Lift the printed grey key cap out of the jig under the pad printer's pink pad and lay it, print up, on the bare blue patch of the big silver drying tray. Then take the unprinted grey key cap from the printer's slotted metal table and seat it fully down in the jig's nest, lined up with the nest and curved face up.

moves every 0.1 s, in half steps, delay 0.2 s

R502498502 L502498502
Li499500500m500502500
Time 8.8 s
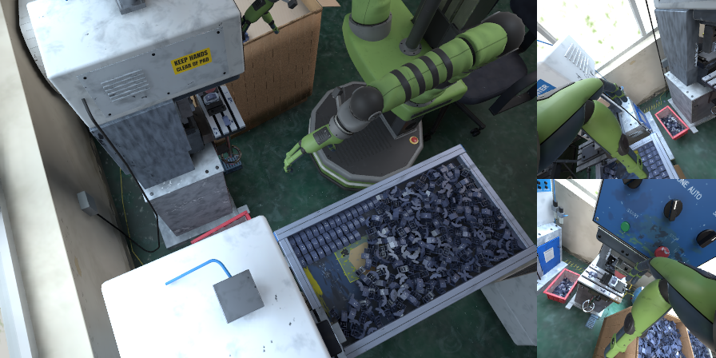C568 R490769492500600500409500459118t515472641i523610644m506610644e563686581 L528754373500600500591500541118t515527641i523390644m506390644e637690424

Li497500500m499521499
Li495500500m498554481
Li493500500m500568457
Lm502553442
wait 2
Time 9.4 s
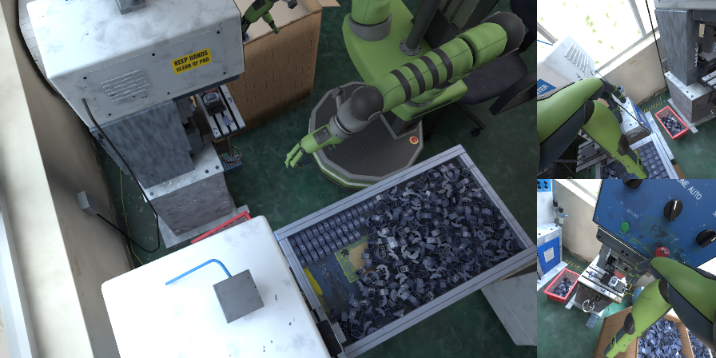C568 R489769492500600500409500459118t515472641i523610644m506610644e563686581 L528754373500600500591500541086t515528641i515390644m506464594e637690424

Lm500501493
Lt500499501i500501500
L498502512498504502500t500494502i500506500
L491510527495508503500t500488502i500512500
L478522551491516504500t500488504i500512500
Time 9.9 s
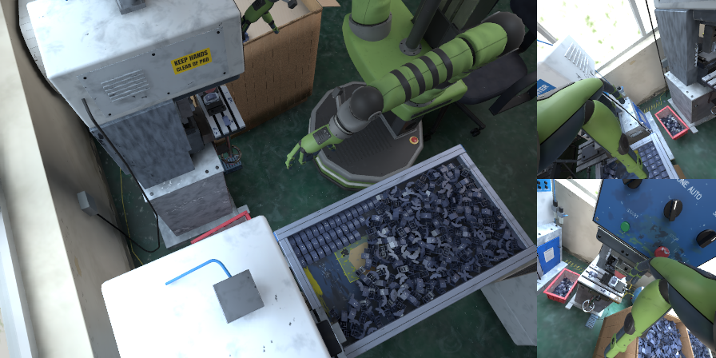C568 R489769492500600500409500459118t515472641i523610644m506610644e563686581 L528754374500600500592500540080t515525642i515393644m506467581e637690424

L465534573487524506500t500486501i500512500
L455544591482532507500t500485501i500512500
L451552604478538506500t500486500i500512500
L449554612478540508500t500491499i500512500
L447556614478540508500t500499497i500510500
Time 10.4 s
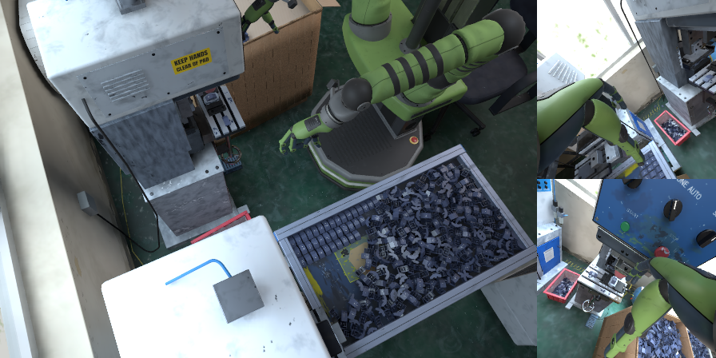C568 R489769492500600500409500459118t515472641i523610644m506610644e563686581 L520762387495599490597507523049t515503647i515412644m506467581e637689426

L447556612478540508500i500505500
L447556612478540508500t500497498i500503500
L449556614480540508500t500496500
L449556614480540510500t500495501
L449558612480540510500t500496501i500504499
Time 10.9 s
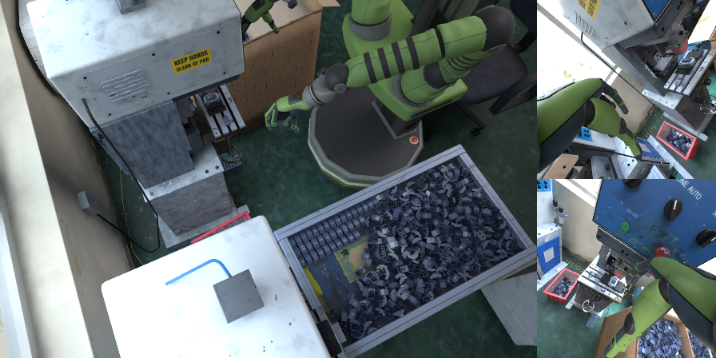C568 R489769492500600500409500459118t515472641i523610644m506610644e563686581 L507775413484596476598514489042t515501645i515421644m506466581e630689428

L450556608480540510500t500497501i500505500m500500496
L454552601480536508500t500499500i500501500m500501500
L460546588482532507500t500499500i500498501
L466540579485528505500t499499500i500497500m500500502
L464538577485528505500m500500501
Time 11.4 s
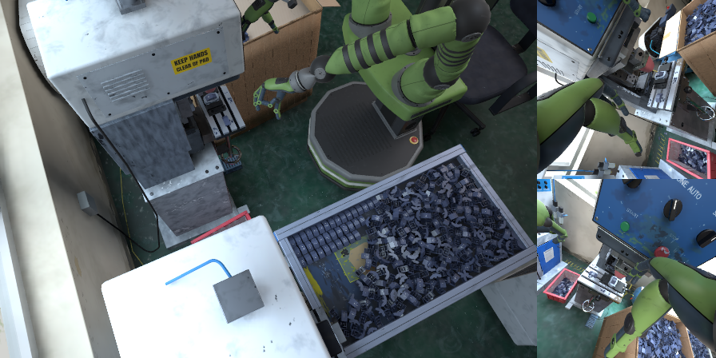C568 R489769492500600500409500459118t515472641i523610644m506610644e563686581 L496787434470590468590516460039t516498645i515423644m506467580e616688440

L459542584482532507500e431510592
L449548592480536508500
L439554594478538510500
L429556590478540510500
L423556583478540508500
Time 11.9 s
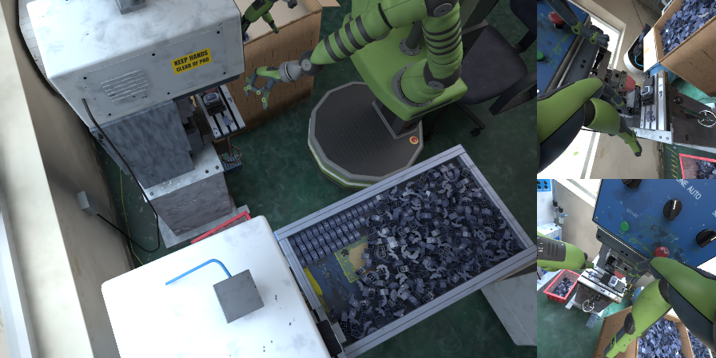C568 R489769492500600500409500459118t515472641i523610644m506610644e563686581 L484797453458584465577513437039t515498645i515422644m506466580e601691460

L416554575480540508500
L407552567480540508500e411566535
L405550559480540510500
L408546553480536508500
L420540543484532509500
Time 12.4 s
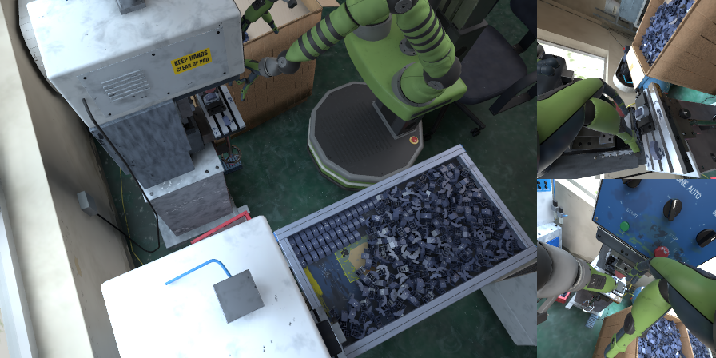C568 R489769492500600500409500459118t515472641i523610644m506610644e563686581 L464808468443575468554505416039t515498645i515422644m506466580e582703470

L438530533489524506500
L459518520493516505500
L480508510495508503500
hold
hold
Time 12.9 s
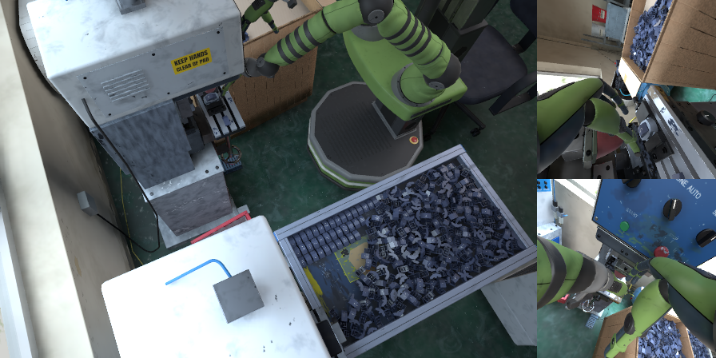C568 R489769492500600500409500459118t515472641i523610644m506610644e563686581 L452813474436571471542500409039t515498645i515422644m506466580e572714472

hold
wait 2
L504496499
L506496499
hold
hold
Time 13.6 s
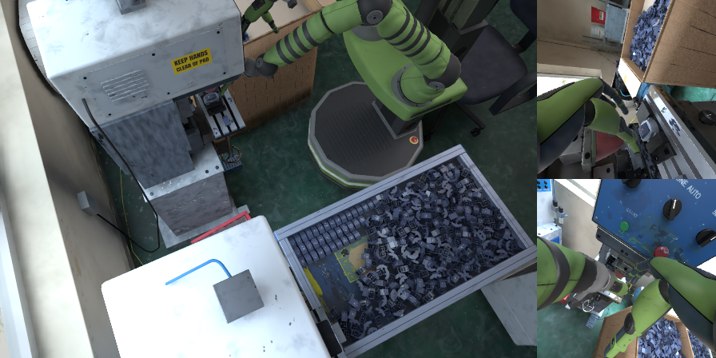C568 R489769492500600500409500459118t515472641i523610644m506610644e563686581 L452813474436571470542500409039t515498645i515422644m506466580e572714472

hold
L491512496i500501500
L480526490500502500500t500493500i500507500
L468542486t500489501i500510500
L467544483t500499500i500501500
L474540487t499496501i500504500m500501498
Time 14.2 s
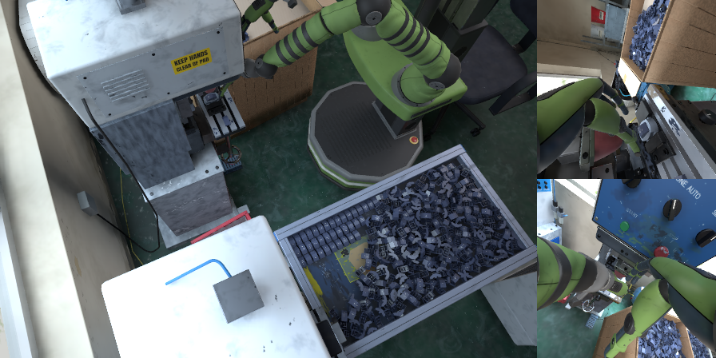C568 R489769492500600500409500459118t515472641i523610644m506610644e563686581 L449817473436571471541500409031t516493646i515428644m506466580e568717471

L484530491t499496500i500503500m500501501
L493516496t499495500
Lt499496500
L502500500t499498500i500502500
Lt499496500i500504499m501501498
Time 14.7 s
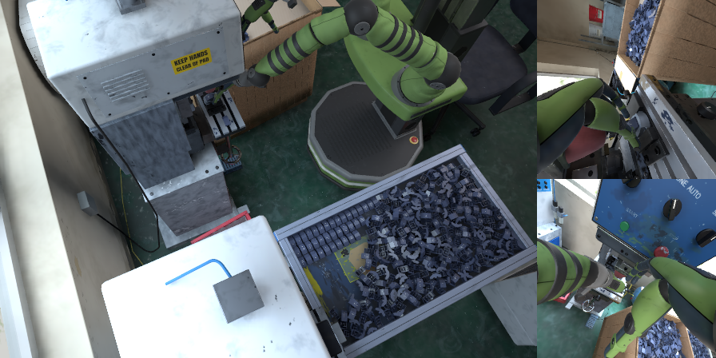C568 R489769492500600500409500459118t515472641i523610644m506610644e563686581 L445824471436571471541500409025t516489646i515432644m506465580e564723470

Lt499499500i500501500m500501500
Lt499496500i500503499m500501498
Lt499496500i500503501m500501501
Lt499490500i500509500
Lt499488500i500509501
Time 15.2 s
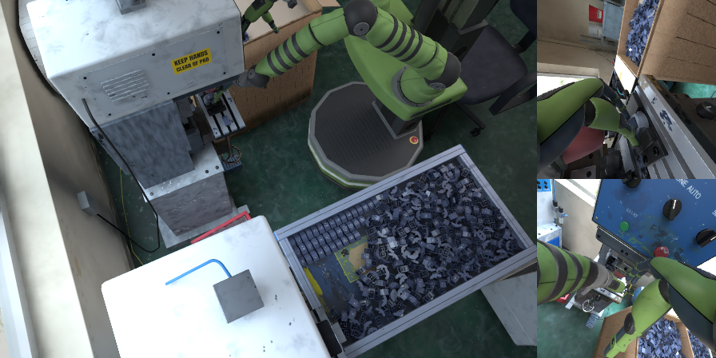C568 R489769492500600500409500459118t515472641i523610644m506610644e563686581 L445824471436571471541500409021t516487646i515436643m506465579e564723470

Lt499496500i500501500
Li500504498m500502500
Lt500495501i501508496m500501497
Lt499491501i501511496m500500496
L502500498
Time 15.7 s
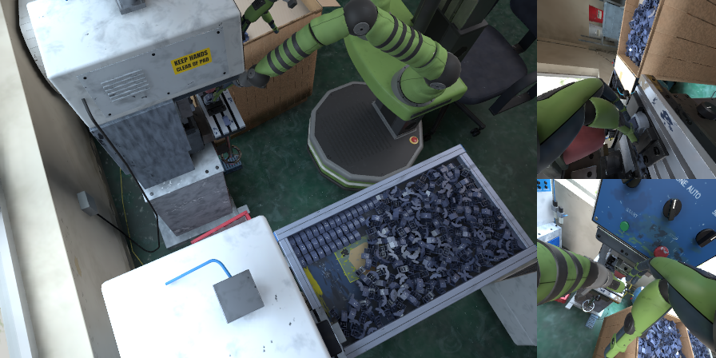C568 R489769492500600500409500459118t515472641i523610644m506610644e563686581 L445823471436571471541500409015t516482647i515439644m506465580e564723470

Lm501500496
Lt500491500i500508497m501500496
hold
Lm500500496
Lt500491500i501509498
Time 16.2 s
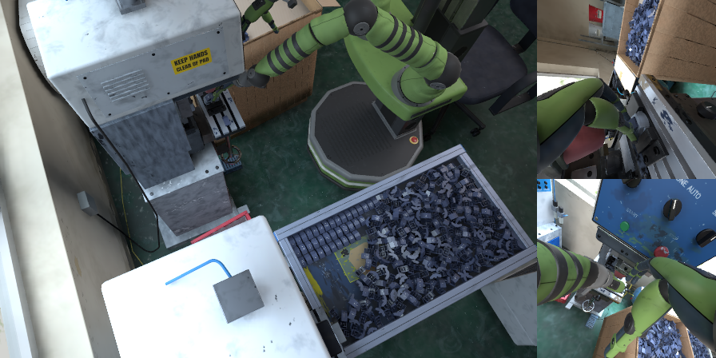C568 R489769492500600500409500459118t515472641i523610644m506610644e563686581 L445823471436571471541499409010t515479647i515443643m506464577e564723470

hold
Lm501500496
hold
L502498498
L502496498
hold
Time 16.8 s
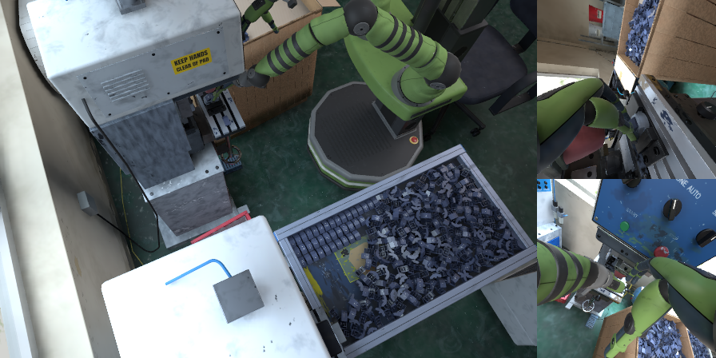C568 R489769492500600500409500459118t515472641i523610644m506610644e563686581 L445823471436571471541499409010t515479647i515443643m507464575e564723470

L502496500t500491500m500500496
Lt500495500i501506498
L502496500t500498500i501503499
L502494500t499498500m500500497
L502490498t499497500m500501497
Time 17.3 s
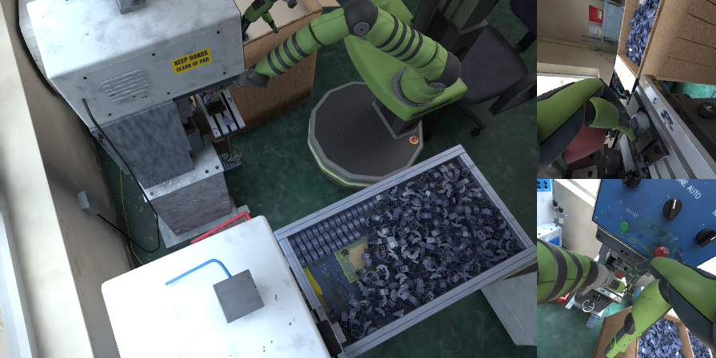C568 R489769492500600500409500459118t515472641i523610644m506610644e563686581 L445823471436571471541500409011t516479647i515442644m506463573e564723470

L502484498
L506478501
L522474504t499496500i500505498m501502498
L541474508e527464509
L574478507e542448514
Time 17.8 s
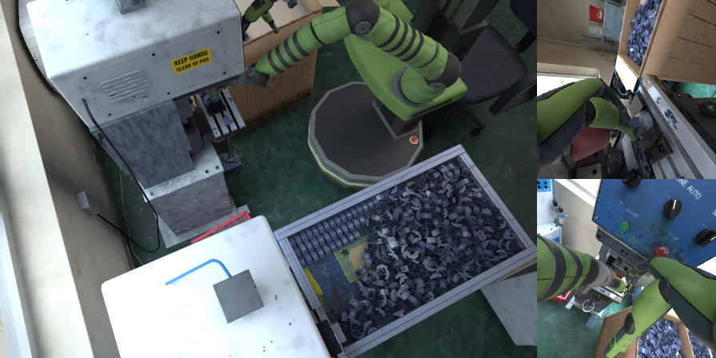C568 R489769492500600500409500459118t515472641i523610644m506610644e563686581 L447819471436571471541500409011t516479647i515443643m506464572e566721470

L600484501e552440516
L616492480500496500500e557438511
L619498456500492500500t499494500i501505499e555444503
L610506430500488498500t499492500i501506498m500500497e545456490
L601510412500486498500t499491500i501507498m500500496
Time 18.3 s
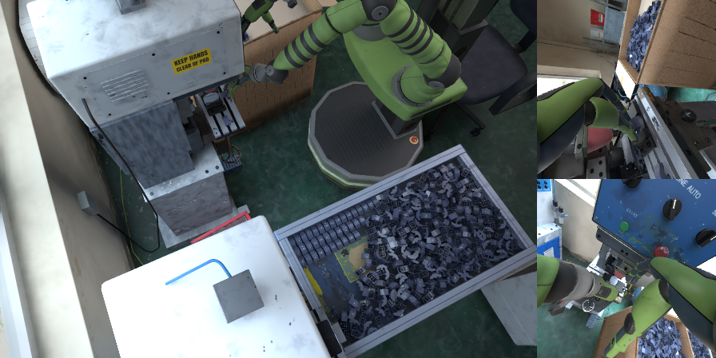C568 R489769492500600500409500459118t515472641i523610644m506610644e563686581 L468817468436570470543500410011t516479647i516443643m507464571e576709472

L595512403500484498500t499490500i501508497
L591514400500484500500t498492500m500500496
L589514399500484500500t498494500i500507498e522482470
L587514399500484500500t499496500i500504498m501501498e518486469
L585518399498484500500i500504499m501501499
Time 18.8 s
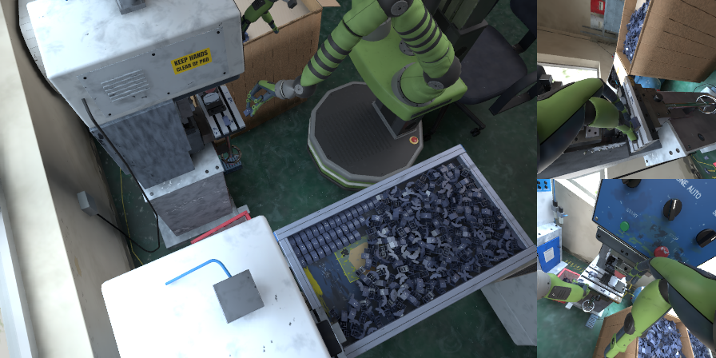C568 R489769492500600500409500459118t515472641i523610644m506610644e563686581 L486820449440571464552500414010t515478647i516443643m506463569e583702467

L582520396498484500500m501501500
L578524393498484500500t498496500m500501500
L575524390500484500500e498506449
L571528388500484500500e494512448
L569530389500484498500e488518447
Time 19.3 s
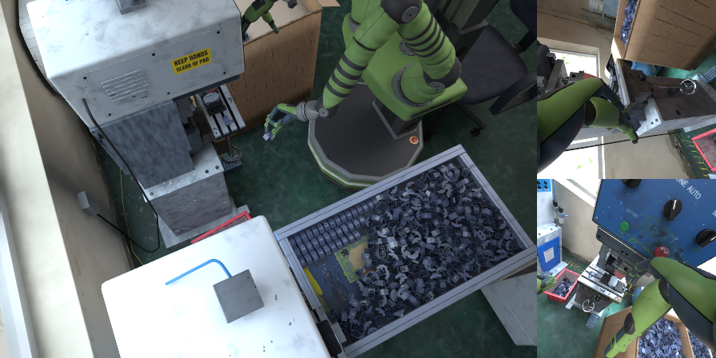C568 R489769492500600500409500459118t515472641i523610644m506610644e563686581 L505825423445571456562500422010t516478647i515442644m506464570e586701458

L565534387500484498500e485524444
L561536388500484500500
L559538385500484500500
L557538385500484500500
L557536385500484500500e482540435
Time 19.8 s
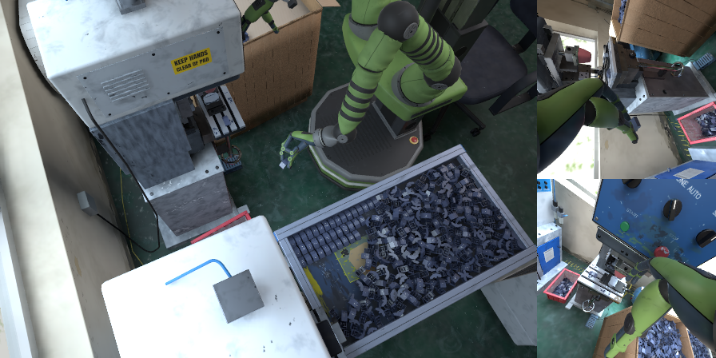C568 R489769492500600500409500459118t515472641i523610644m506610644e563686581 L518832401450571450570500429010t515478647i515443644m506464570e583706445

L557538385498484500500e482544435
L557538385498484500500e482546435
L557538385500484500500e487548430
L557538385500484500500e491552431
L557538385500484500500i500506498m501501500e496554430
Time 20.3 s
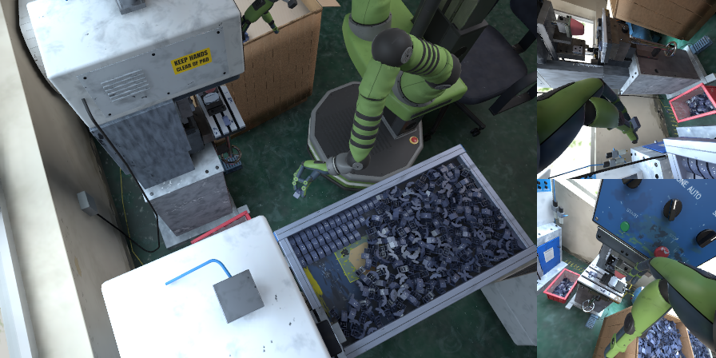C568 R489769492500600500409500459118t515472641i523610644m506610644e563686581 L531842373457571444579500439010t515478647i515443644m506464570e579715430

L557538385500484500500e497556430
L557536385498484500500e499556431
L557538387498484500500e503558431
L557536387498484500500e507560432
L557538387500486502500e511562433
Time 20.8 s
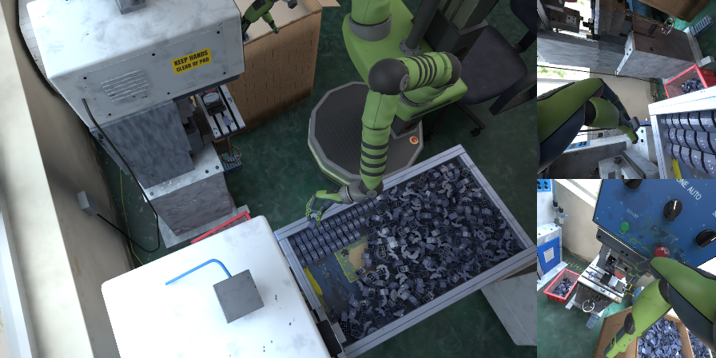C568 R489769492500600500409500459118t515472641i523610644m506610644e563686581 L542849350463571440585499447010t516479647i515443644m507464570e579726415

L555536385500486502500e513566433
L555542387500486500500
L554548390498486500500
L551562398498488500500t498494501i501506498
L547576405t498495500
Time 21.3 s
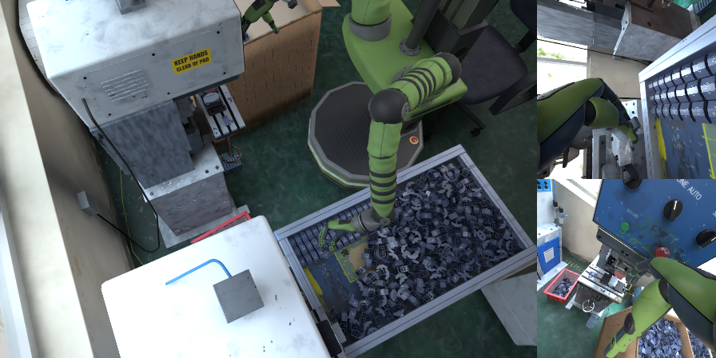C568 R489769492500600500409500459118t515472641i523610644m506610644e563687581 L554859325470571436590499457010t516479647i515443644m507464570e582740401

L539582418t498494500i501507497m500501499
L534580433t498493500i501508497m500500498e518602451
L524564452t498491500i501509497m500500497
L516546469t498489500
L509524484t498491500i501508497m501500497
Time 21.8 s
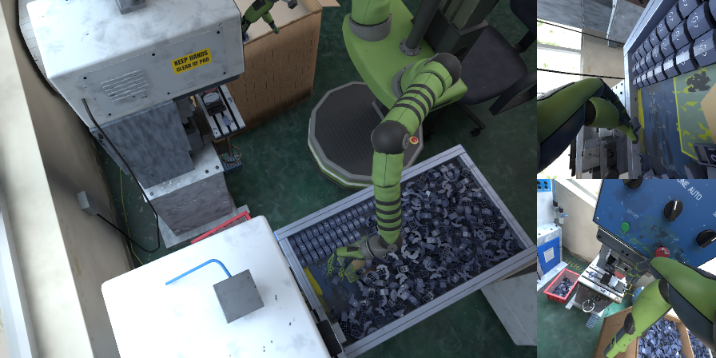C568 R490769491500600500409500459118t515472641i523610644m506610644e563686581 L563877306472571435591499459010t515479647i515444643m506464569e587761389

L505508493500498500500t498495500i501505498
Lt499496500m501501499
Lm500501500
hold
Lm500501501
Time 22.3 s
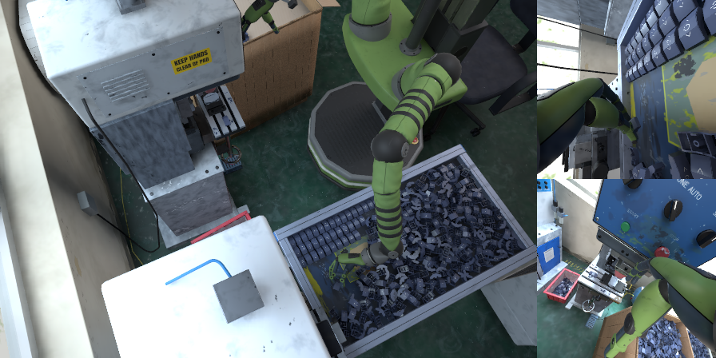C568 R490769491500600500409500459118t515472641i523610644m506610644e563686581 L564879305472571435592499460010t515479647i515443643m507464569e588765387

hold
L499496504
hold
L499496504
L499496504
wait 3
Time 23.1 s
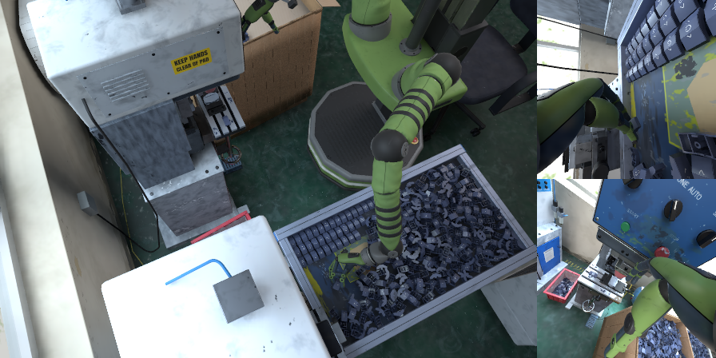C568 R490769491500600500409500459118t515472641i523610644m506610644e563686581 L563879305472571435592499460010t515479647i515443643m506464570e588764387

L500508502498498498500
L499520504497496495500
L497534505495496493500
L497536505493494493500
L497532504
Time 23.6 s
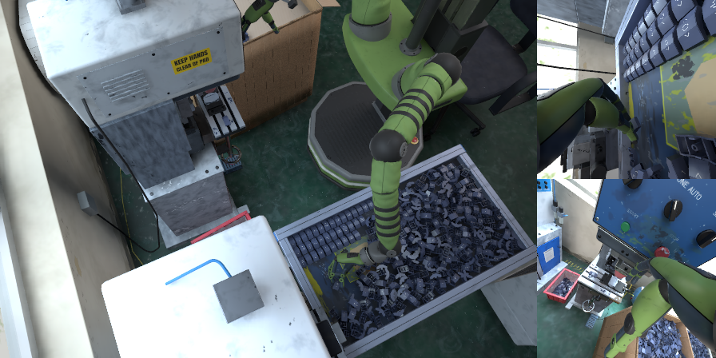C568 R490769492500600500409500459118t515472641i523610644m506610644e563686581 L563883305476571433592496462010t515479647i515443643m506464570e587766388

L498522502
hold
hold
Lt498494500
L502500502t498495500
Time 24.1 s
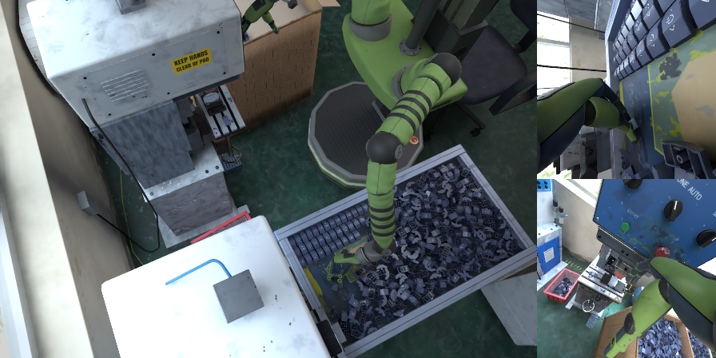C568 R490769492500600500409500459118t515472641i523610644m506610644e563686581 L563887305478570432593494464010t515479647i515443643m506465570e585769388

Lt498494500
Lt499495501i500504499
Lt500498500i500501499
Lt500501500i500499500
Lt500502500i500499500
Lt500502500i501498500
Lt499502500i500498500
Lt499505500i500493500m500500501
Lm500500503
Lt499502500
hold
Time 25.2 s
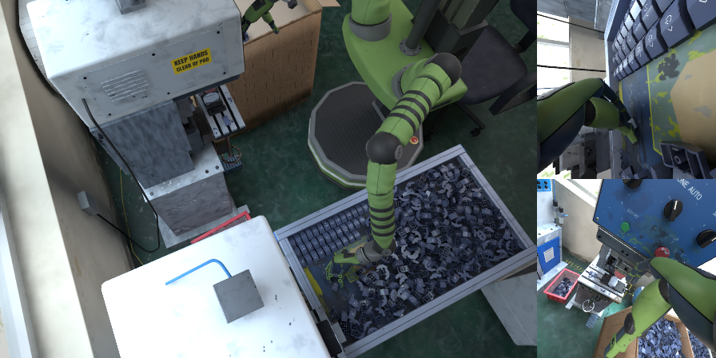C568 R490769491500600500409500459118t515472641i523610644m506610644e563686581 L563887305478570432593494464019t516484647i515436643m506465571e585770388

L502494502m501500503
L502484509
L506470520i500499501
L510448533m500500503
L516432542
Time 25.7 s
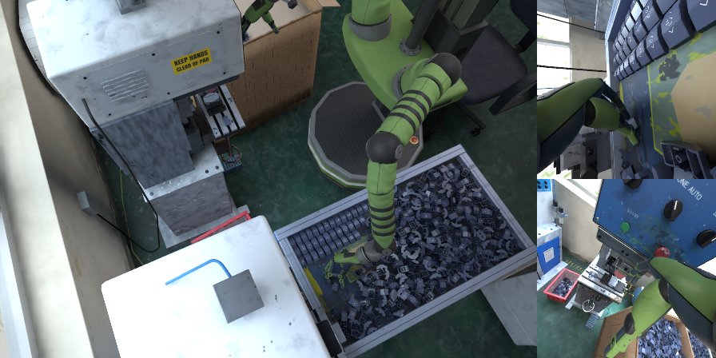C568 R490769491500600500409500459118t515472641i523610644m506610644e563686581 L563884307478570432593494463020t516485647i515434644m507465573e585768389

L519424547e491424527
L517426546m500500503
L513440537
L511456527m500500503
L507476516m500500503
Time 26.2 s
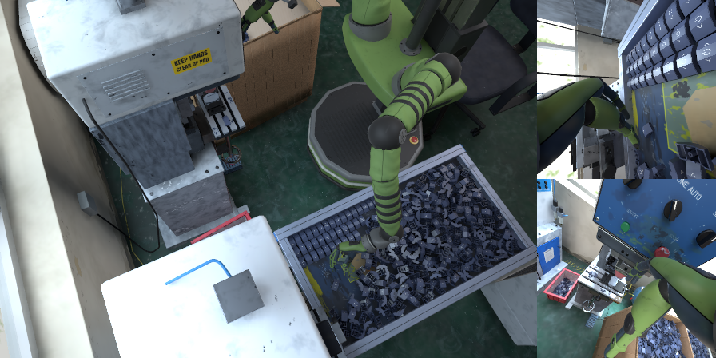C568 R490769492500600500409500459118t515472641i523610644m506610644e563686581 L567870316478570432593494464021t516485647i515434644m506465575e584752394

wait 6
L502496500
hold
hold
Rm500499500
Ri497500500m499482499
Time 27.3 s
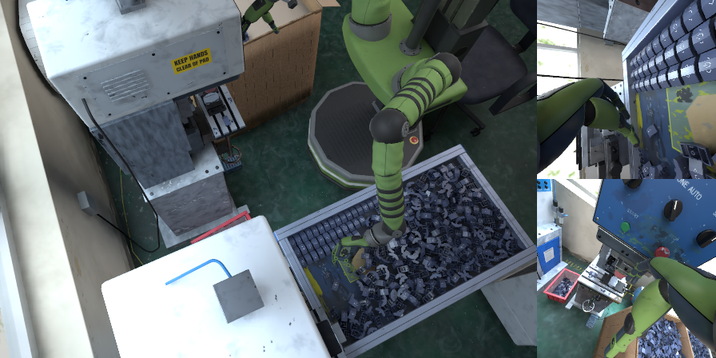C568 R490769492500600500409500459118t515472641i523610644m506610644e563686581 L567868317478570432593494464021t516485647i515434644m506464577e584749395

Ri495500500m498446483
Ri493500500m500430455
Rm502445442
Ri497500500m502476461
hold
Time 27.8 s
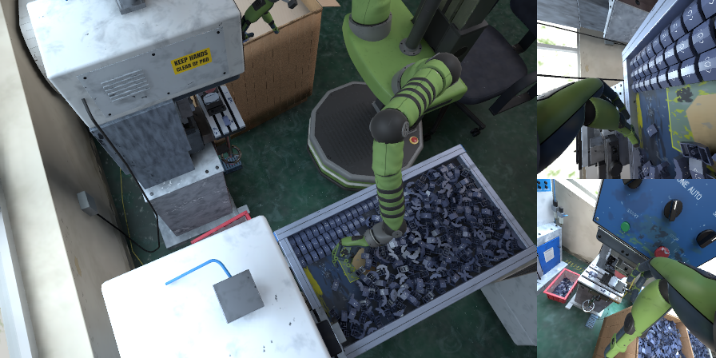C568 R490769492500600500409500459086t515472641i516610644m506536594e563686581 L567868317478570432593494464021t516485647i515434644m506464577e584749395

Rm500499492
hold
R503506495502500500500t500506502i500494500
R507518483505500503500t500511502i500489500
R515540464511500506500i500488500
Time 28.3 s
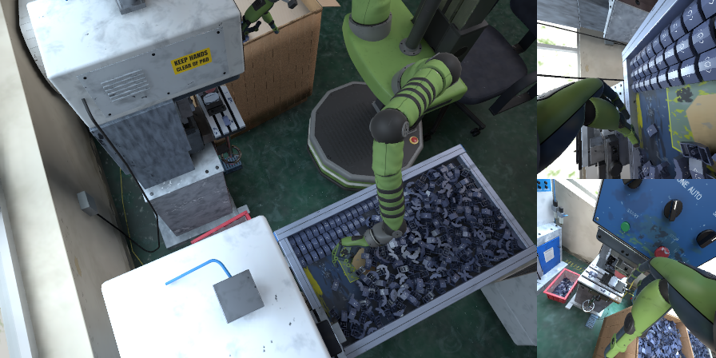C568 R490769491500600501409500459080t515475642i515607644m506534581e563686581 L567868317478570432593494464021t516485647i515434644m506464577e584749395

R521562445519500508500t500508503i500488500
R528580428524500511500t500510501i500488500
R531592416528500512500t500510500i500488500
R526598409532500514500t500505498i500488500
R517600405534500515500t500503499i500489500
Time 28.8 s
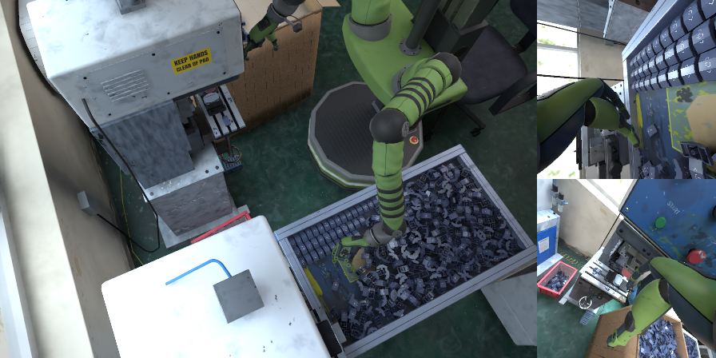C568 R494784478494598517409501459054t515492645i515587644m506534581e558689564 L567868317478570432593494463021t516485647i515434644m506464577e584749395

R499598404534502515500t500501498i500495500
R478596406534502515500t500510499i499496500
R452588411536500515500t500509501i500498500
R431578417535500517500t500509501
R413568424533500517500t500502501i500496500
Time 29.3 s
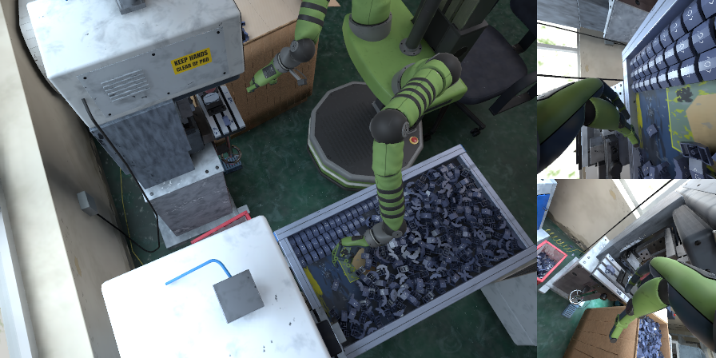C568 R491803461485591539408502461045t515496644i515579644m506534581e551704529 L567868317478570432593494463021t516485647i515434644m506464577e584749395

R399560431532500514500t500509502i501489498m500500497
R396552439528500514500t500501500i499500500m500499500
R401546446526498513500t500503500i500504500
R419538455522498511500
R439528468516498509500t499501500m500500501
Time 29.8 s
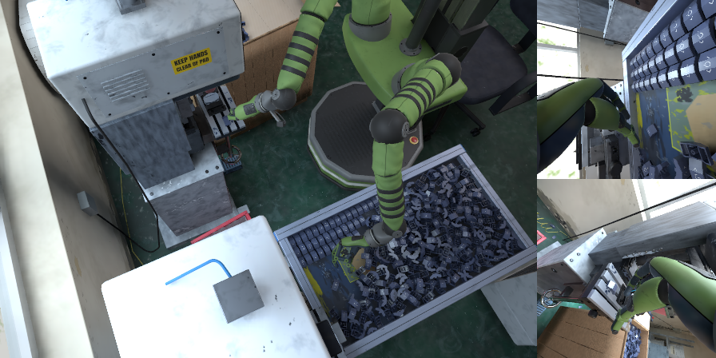C568 R468816445476576561408502461038t516502645i515577644m506534580e545732504 L567868317478570432593494464021t516485647i515434644m506464577e584749395

R461516482509498506500
R481506492
R492500500502500502500
R500498502
hold
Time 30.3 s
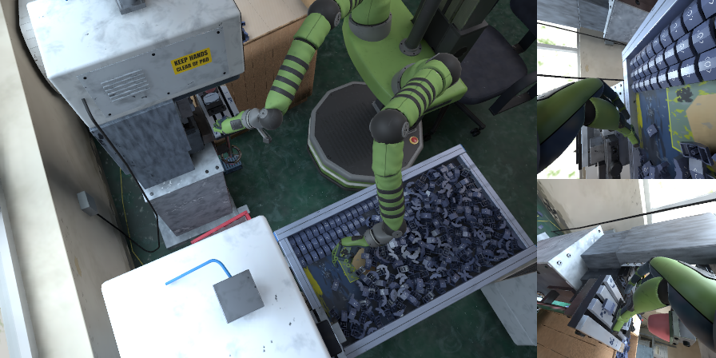C568 R462819442474571566408502461039t515503645i515578644m506534580e543748497 L567868317478570432593494463021t516485647i515434644m506464577e584749395

hold
R498508512500498500500t500506500i500495500
R494520519t500511501i500489500
R491532527500496500500t500503501i500497500m500499499
R491538527t499501500i500499500m500499500
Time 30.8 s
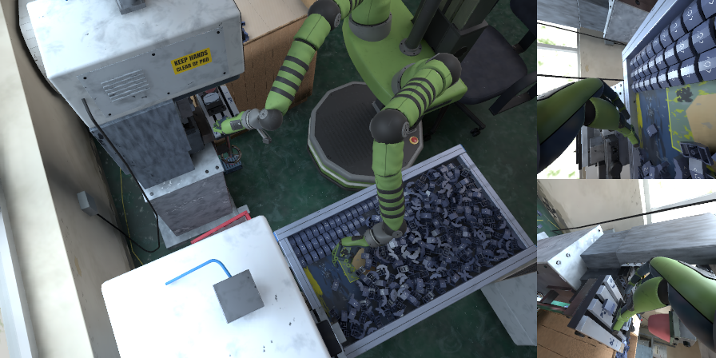C568 R461821443474571566408502461031t516508646i515574644m506535580e543748497 L567868317478570432593494464021t516485647i515434644m506464577e584749395

R494536521t499504500i500497500
R497528516t499504500m500499500
R500516508t499501500i500499500m500499501
Rt499500500i500501500
Rt499505500i500497499m501499499
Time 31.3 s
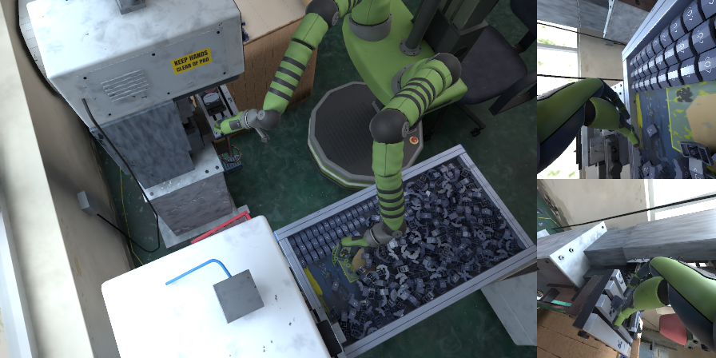C568 R460828446473571565409502460027t516510646i515569644m506534580e542748498 L567868317478570432593494463021t516485647i515434644m506464577e584749395

Rt499502500i500498500m501499500
hold
Rt499503501i500497500m500499498
Rt499502500i500499500m500499501
R501496504t498504500i500498499m500499498
Rt498504500i500499500m500499496
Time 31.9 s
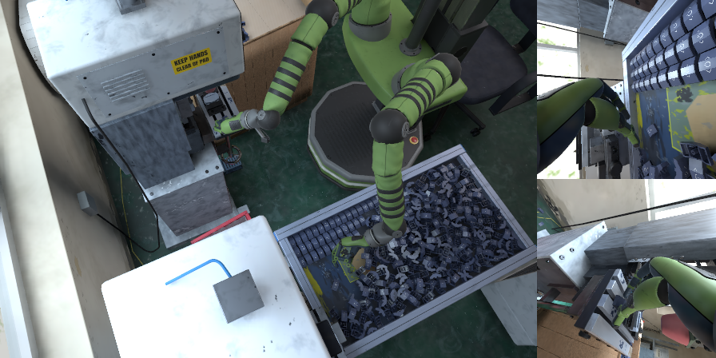C568 R460828446473571565409502460023t517512647i515566643m506535580e542748498 L567868317478570432593494463021t516485647i515434644m506464577e584749395

Rt499501500i500502501m500499501
Rt499501500m500499501
hold
Rm500499501
hold
Rt499505500i500494500
Rt499511500i500488500
R501500504t499512500
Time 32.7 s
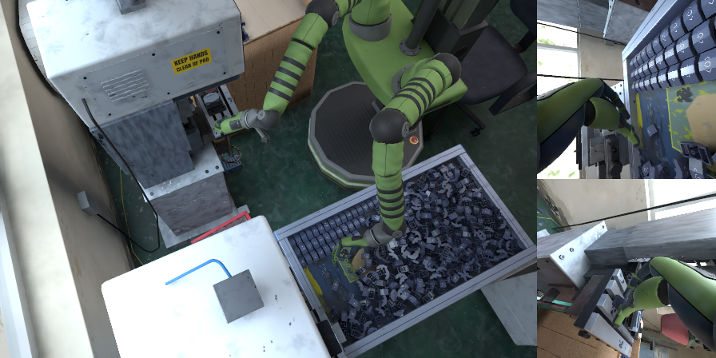C568 R460828446473571565409502460022t516513647i515567644m506535580e542747498 L567868317478570432593494464021t516485647i515434644m506464577e584749395

Rt499511500
Rt499500500
Rt499503500i500493497m501499500
Rt499507500i501489495m501499496
Rt499512500i501488495
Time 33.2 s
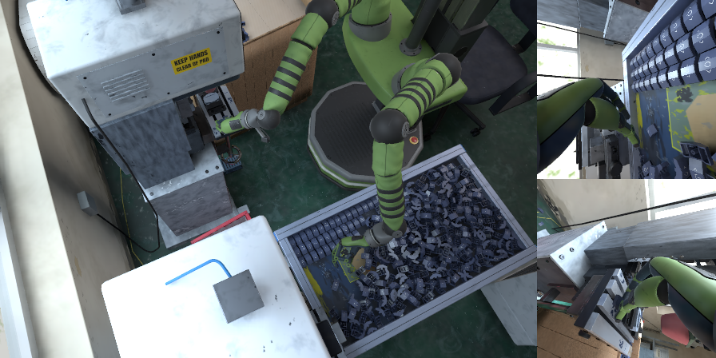C568 R460828447473571565409502460011t516520647i515557644m506534580e542747498 L567868317478570432593494464021t516485647i515434644m506464577e584749395

R502498502m500500496
Rm500500496
R502494502m500500496
R502488502m501500496
R502478502500496500500
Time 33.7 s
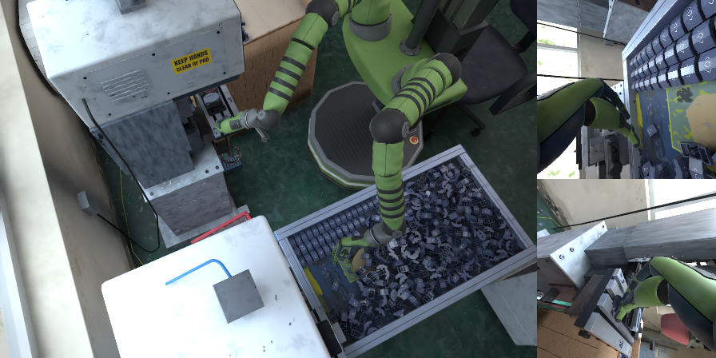C568 R460828447473571565409502460009t516522647i515557644m506535577e542747498 L567868317478570432593494463021t516485647i515434644m506464577e584749395

R503468505498488502500m501500496e498464518
R504462509497478504500t498508501i501490497
R504464519497468504500t498504500i501494498m500500496
R505470527497460505500t498503500m500500496
R506474534497454505500
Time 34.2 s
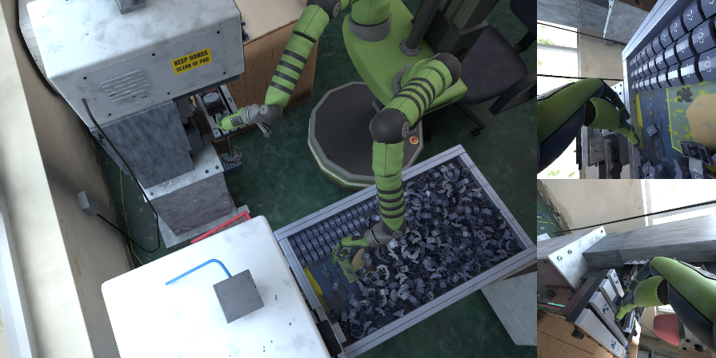C568 R460822447465571561414500450009t517523647i515557644m507535576e542738502 L567868317478570432593494463021t516485647i515434644m506464577e584749395

R505480538497452505500i501494498m500500496
R504484540497452504500
R498490542497454504500t498505500m501500496
R493494544497454505500m501500496
R491498543497454505500e479458565
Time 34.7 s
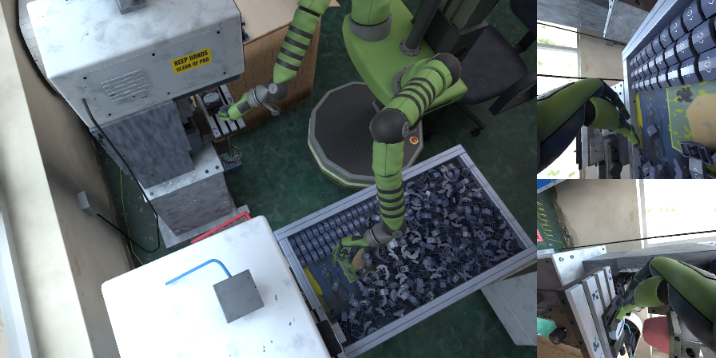C568 R459818454443570544436496423010t516521647i515557644m506535573e546719514 L567868317478570432593494463021t516485647i515434644m506464577e584749395

R489500545497452504500
R489500545497452504500m500500496
R487500546497452504500t499507500i501492497
R490498541497458505500t499508500i501491497
R492498531497466504500t499509500i501490496m501501496
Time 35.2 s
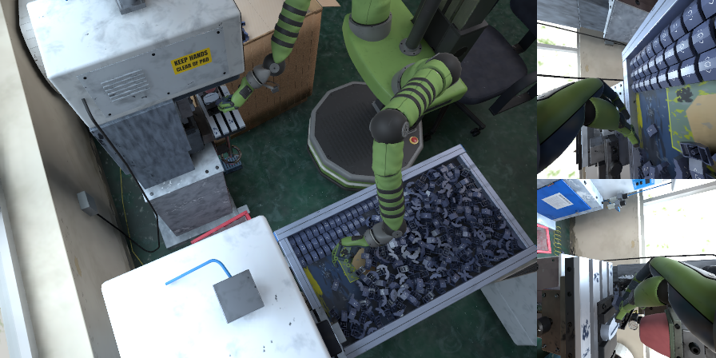C568 R455818462428568517470492405010t516522647i515557644m506535571e538712531 L567868317478570432593494464021t516485647i515434644m506464577e584749395

R493498523497474504500t499510500i501489496
R494500519498478502500i501488496
R494500519498480502500t499508500i501490496m500501496e446524579
R494502519498480502500t499504500i501493498e428542604
R492498519498480502500t499503500i501494498m500500498e416560624
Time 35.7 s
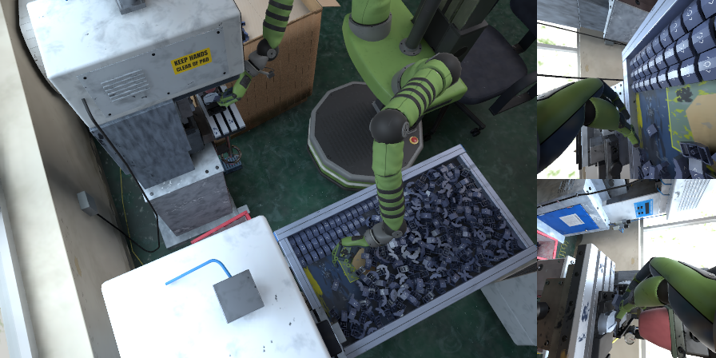C568 R454818466425566502489491401009t516522647i515557644m507536569e529713547 L567868317478570432593494463021t516485647i515434644m506464577e584749395

R490498518498480502500t499504501i501493498e420572627
R490494518497480504500t498506500i500492497e430576619
R490496518497480504500t499508500i501490496e441580611
R488498518497474504500t499509500i501490496m500500498e445594613
R484502519497466504500t499511500i501489496e450606617
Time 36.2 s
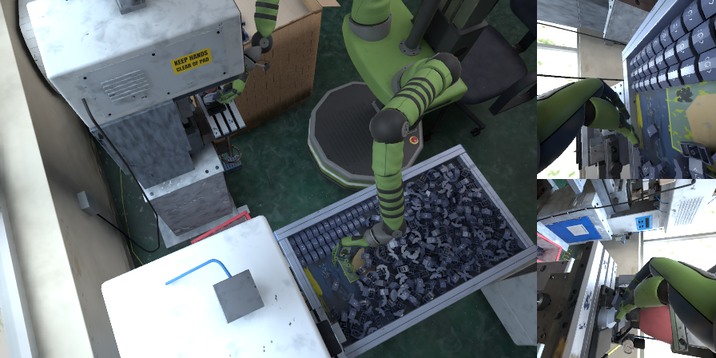C568 R452818468424565491503490401010t516522647i515557644m506536569e513726572 L567868317478570432593494464021t516485647i515434644m506464577e584749395

R478504520495458505500e460608610
R473504521495454507500m501500498e472596592
R474504519495454507500t499510500e482578570
R474504517497456505500
R479506512497464504500
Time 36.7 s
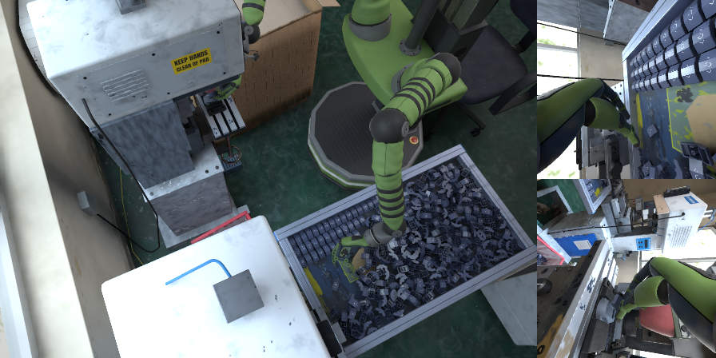C568 R448819471428562469530488405009t516522647i515557644m507536568e506746594 L567868317478570432593494464021t516485647i515434644m506464577e584749395

R486504509497472504500
R493504507498484502500t499506500i501492497m500500498
Rt499503500i501495498m500500499
Rm500499500
Rt498503500m500499501
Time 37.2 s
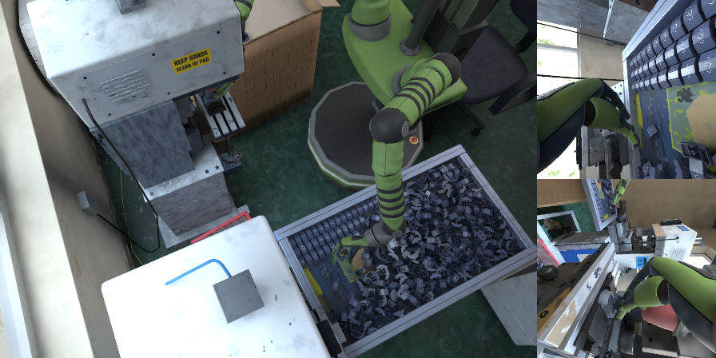C568 R445820472434560455548488413010t516522647i515557644m506536568e505752598 L567868317478570432593494463021t516485647i515434644m506464577e584749395

R502498502500500500500
hold
R502500500504498503500
R502502498509496504500
R503504496509496504500
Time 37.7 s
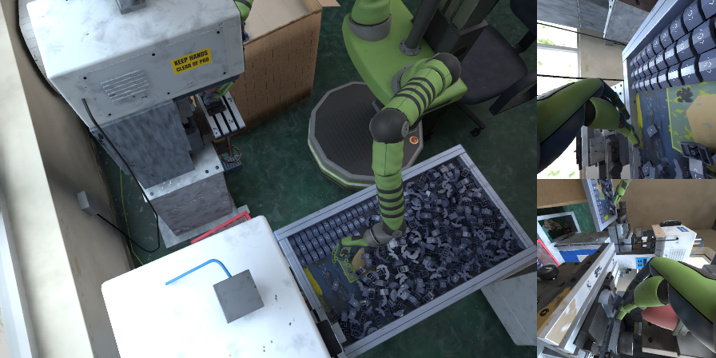C568 R445820472434560455549489413010t516521647i515557644m506536569e505751598 L567868317478570432593494464021t516485647i515434644m506464577e584749395

R502504498m501499501
R504506503
R505502503502498498500e502488490
R508502502504498493500e505472476
R504498499507500487500
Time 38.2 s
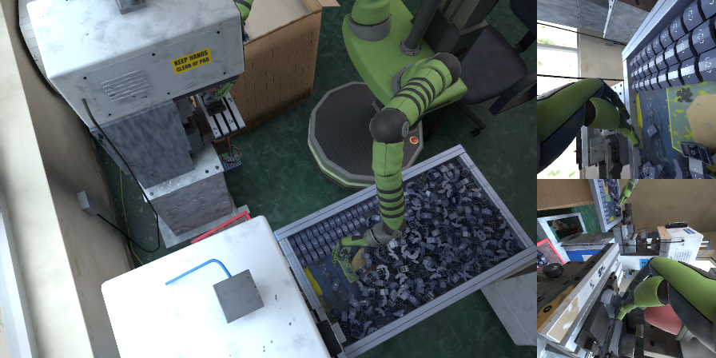C568 R445822472434561456551493414010t516521647i515557644m507535570e505748595 L567868317478570432593494463021t516485647i515434644m506464577e584749395

R498498500507500483500
R496498501507500483500
R495496503507500487500e510464459
R495498507e507476473
R497498505506500501500e510472471
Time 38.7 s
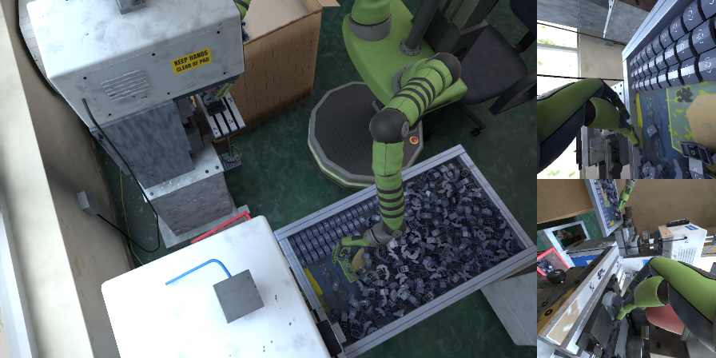C568 R445822471441569459550492414010t516521647i515557644m507535570e507739587 L567868317478570432593494464021t516485647i515434644m506464577e584749395

R500500502513500507500e515460454
R503500496520500510500t499504500
R505500495522502513500e526446430
R505500497518502510500
Rt498504500
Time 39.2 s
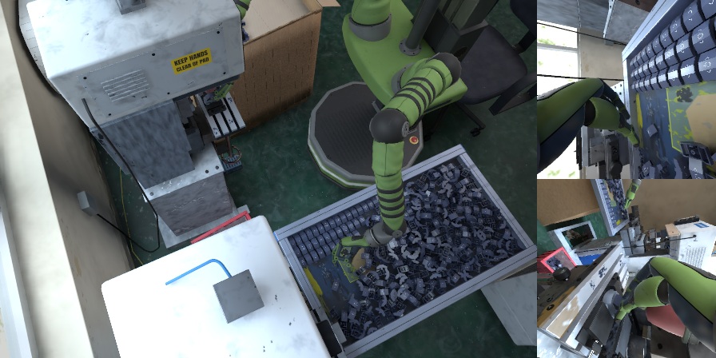C568 R445823471438571466550502414010t516522647i515557644m507535570e511730577 L567868317478570432593494464021t516485647i515434644m506464577e584749395

hold
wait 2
Rt499502500i500497499
Rt500499500i500501500
hold
Rt499498500i500502500
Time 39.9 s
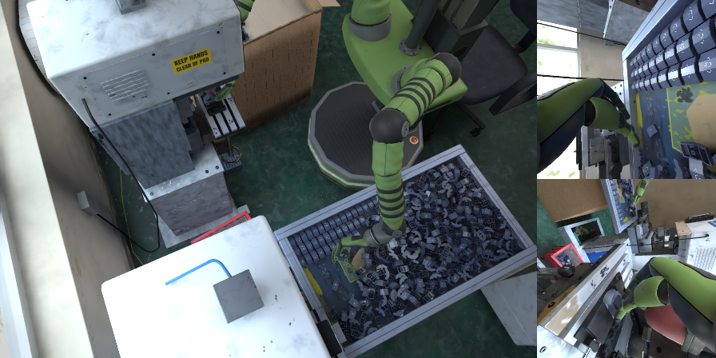C568 R445823471436571470549507413010t516522647i515558644m507535570e513727573 L567868317478570432593494463021t516485647i515434644m506464577e584749395

Rt499497500i500502500
Rt499496500i500503500
Rt498495500i500506500m500500503
Rt498497500m500501505
Rm500500506
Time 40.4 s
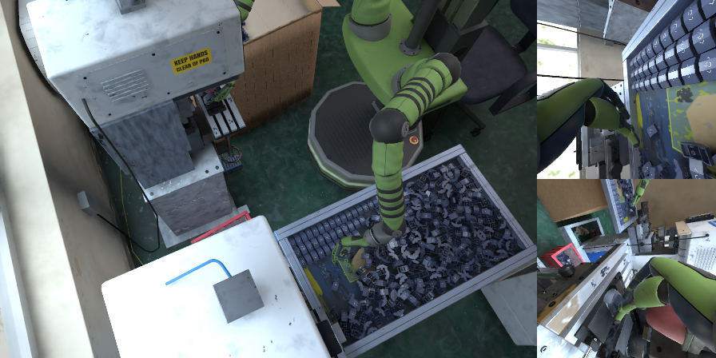C568 R445823471436571470549508413016t517517647i515562644m507535570e513727573 L567868317478570432593494463021t516485647i515434644m506464577e584749395

Rm500500505
R507490504
R517476507t498500500m500500503e514478501
R535458517m500500503e528458512
R560446528
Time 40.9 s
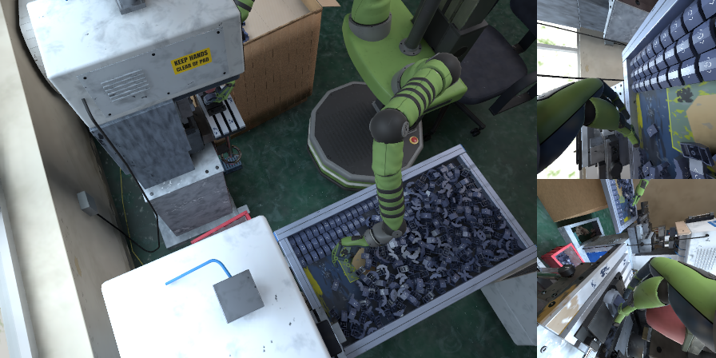C568 R445822471436571470549507413020t517515647i515566644m506535575e514726573 L567868317478570432593494463021t516485647i515434644m506464577e584749395

R574442537m500500503
R582444539
R571454532
R556466525
R535480517m500500502
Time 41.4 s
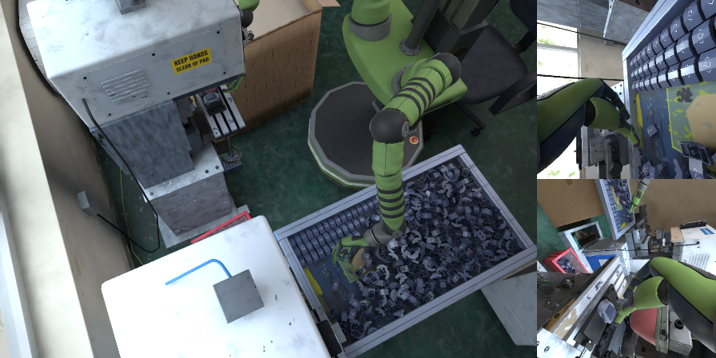C568 R460810478436571470549508413021t516515647i515566644m506536576e523713582 L567868317478570432593494464021t516485647i515434644m506464577e584749395

R518490510
hold
hold
hold
hold
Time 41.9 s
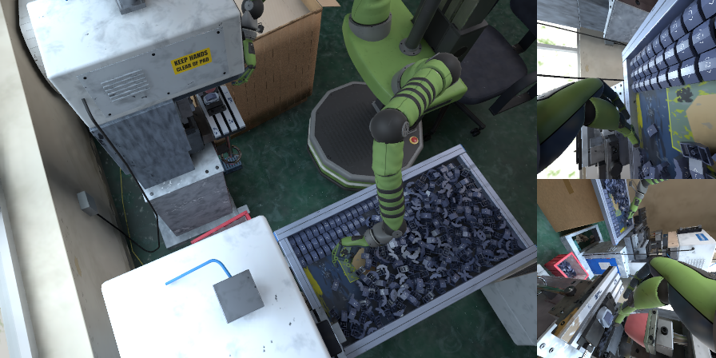C568 R464808480436571470549508413021t516515647i515566644m506536577e526711585 L567868317478570432593494463021t516485647i515434644m506464577e584749395

hold
hold
hold
hold
hold
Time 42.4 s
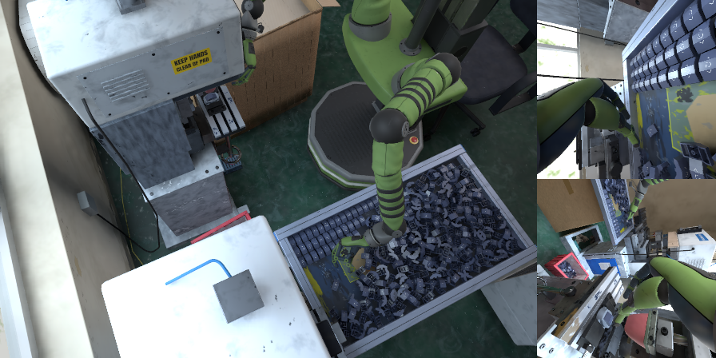C568 R464808480436571470549508413021t516515647i515566644m506536577e526711585 L567868317478570432593494463021t516485647i515434644m506464577e584749395

hold
hold
hold
hold
hold
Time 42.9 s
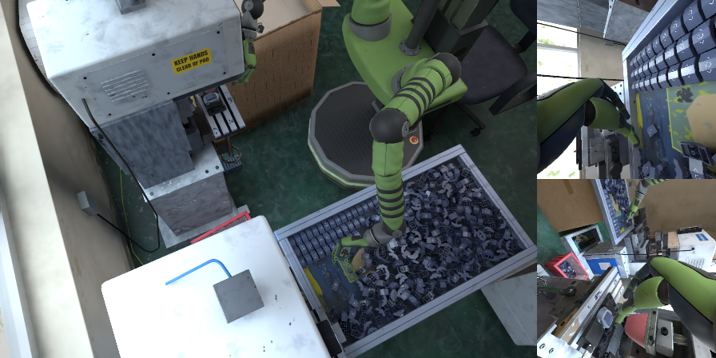C568 R464808480436571470549508413021t516515647i515566644m506536577e526711585 L567868317478570432593494463021t516485647i515434644m506464577e584749395

done
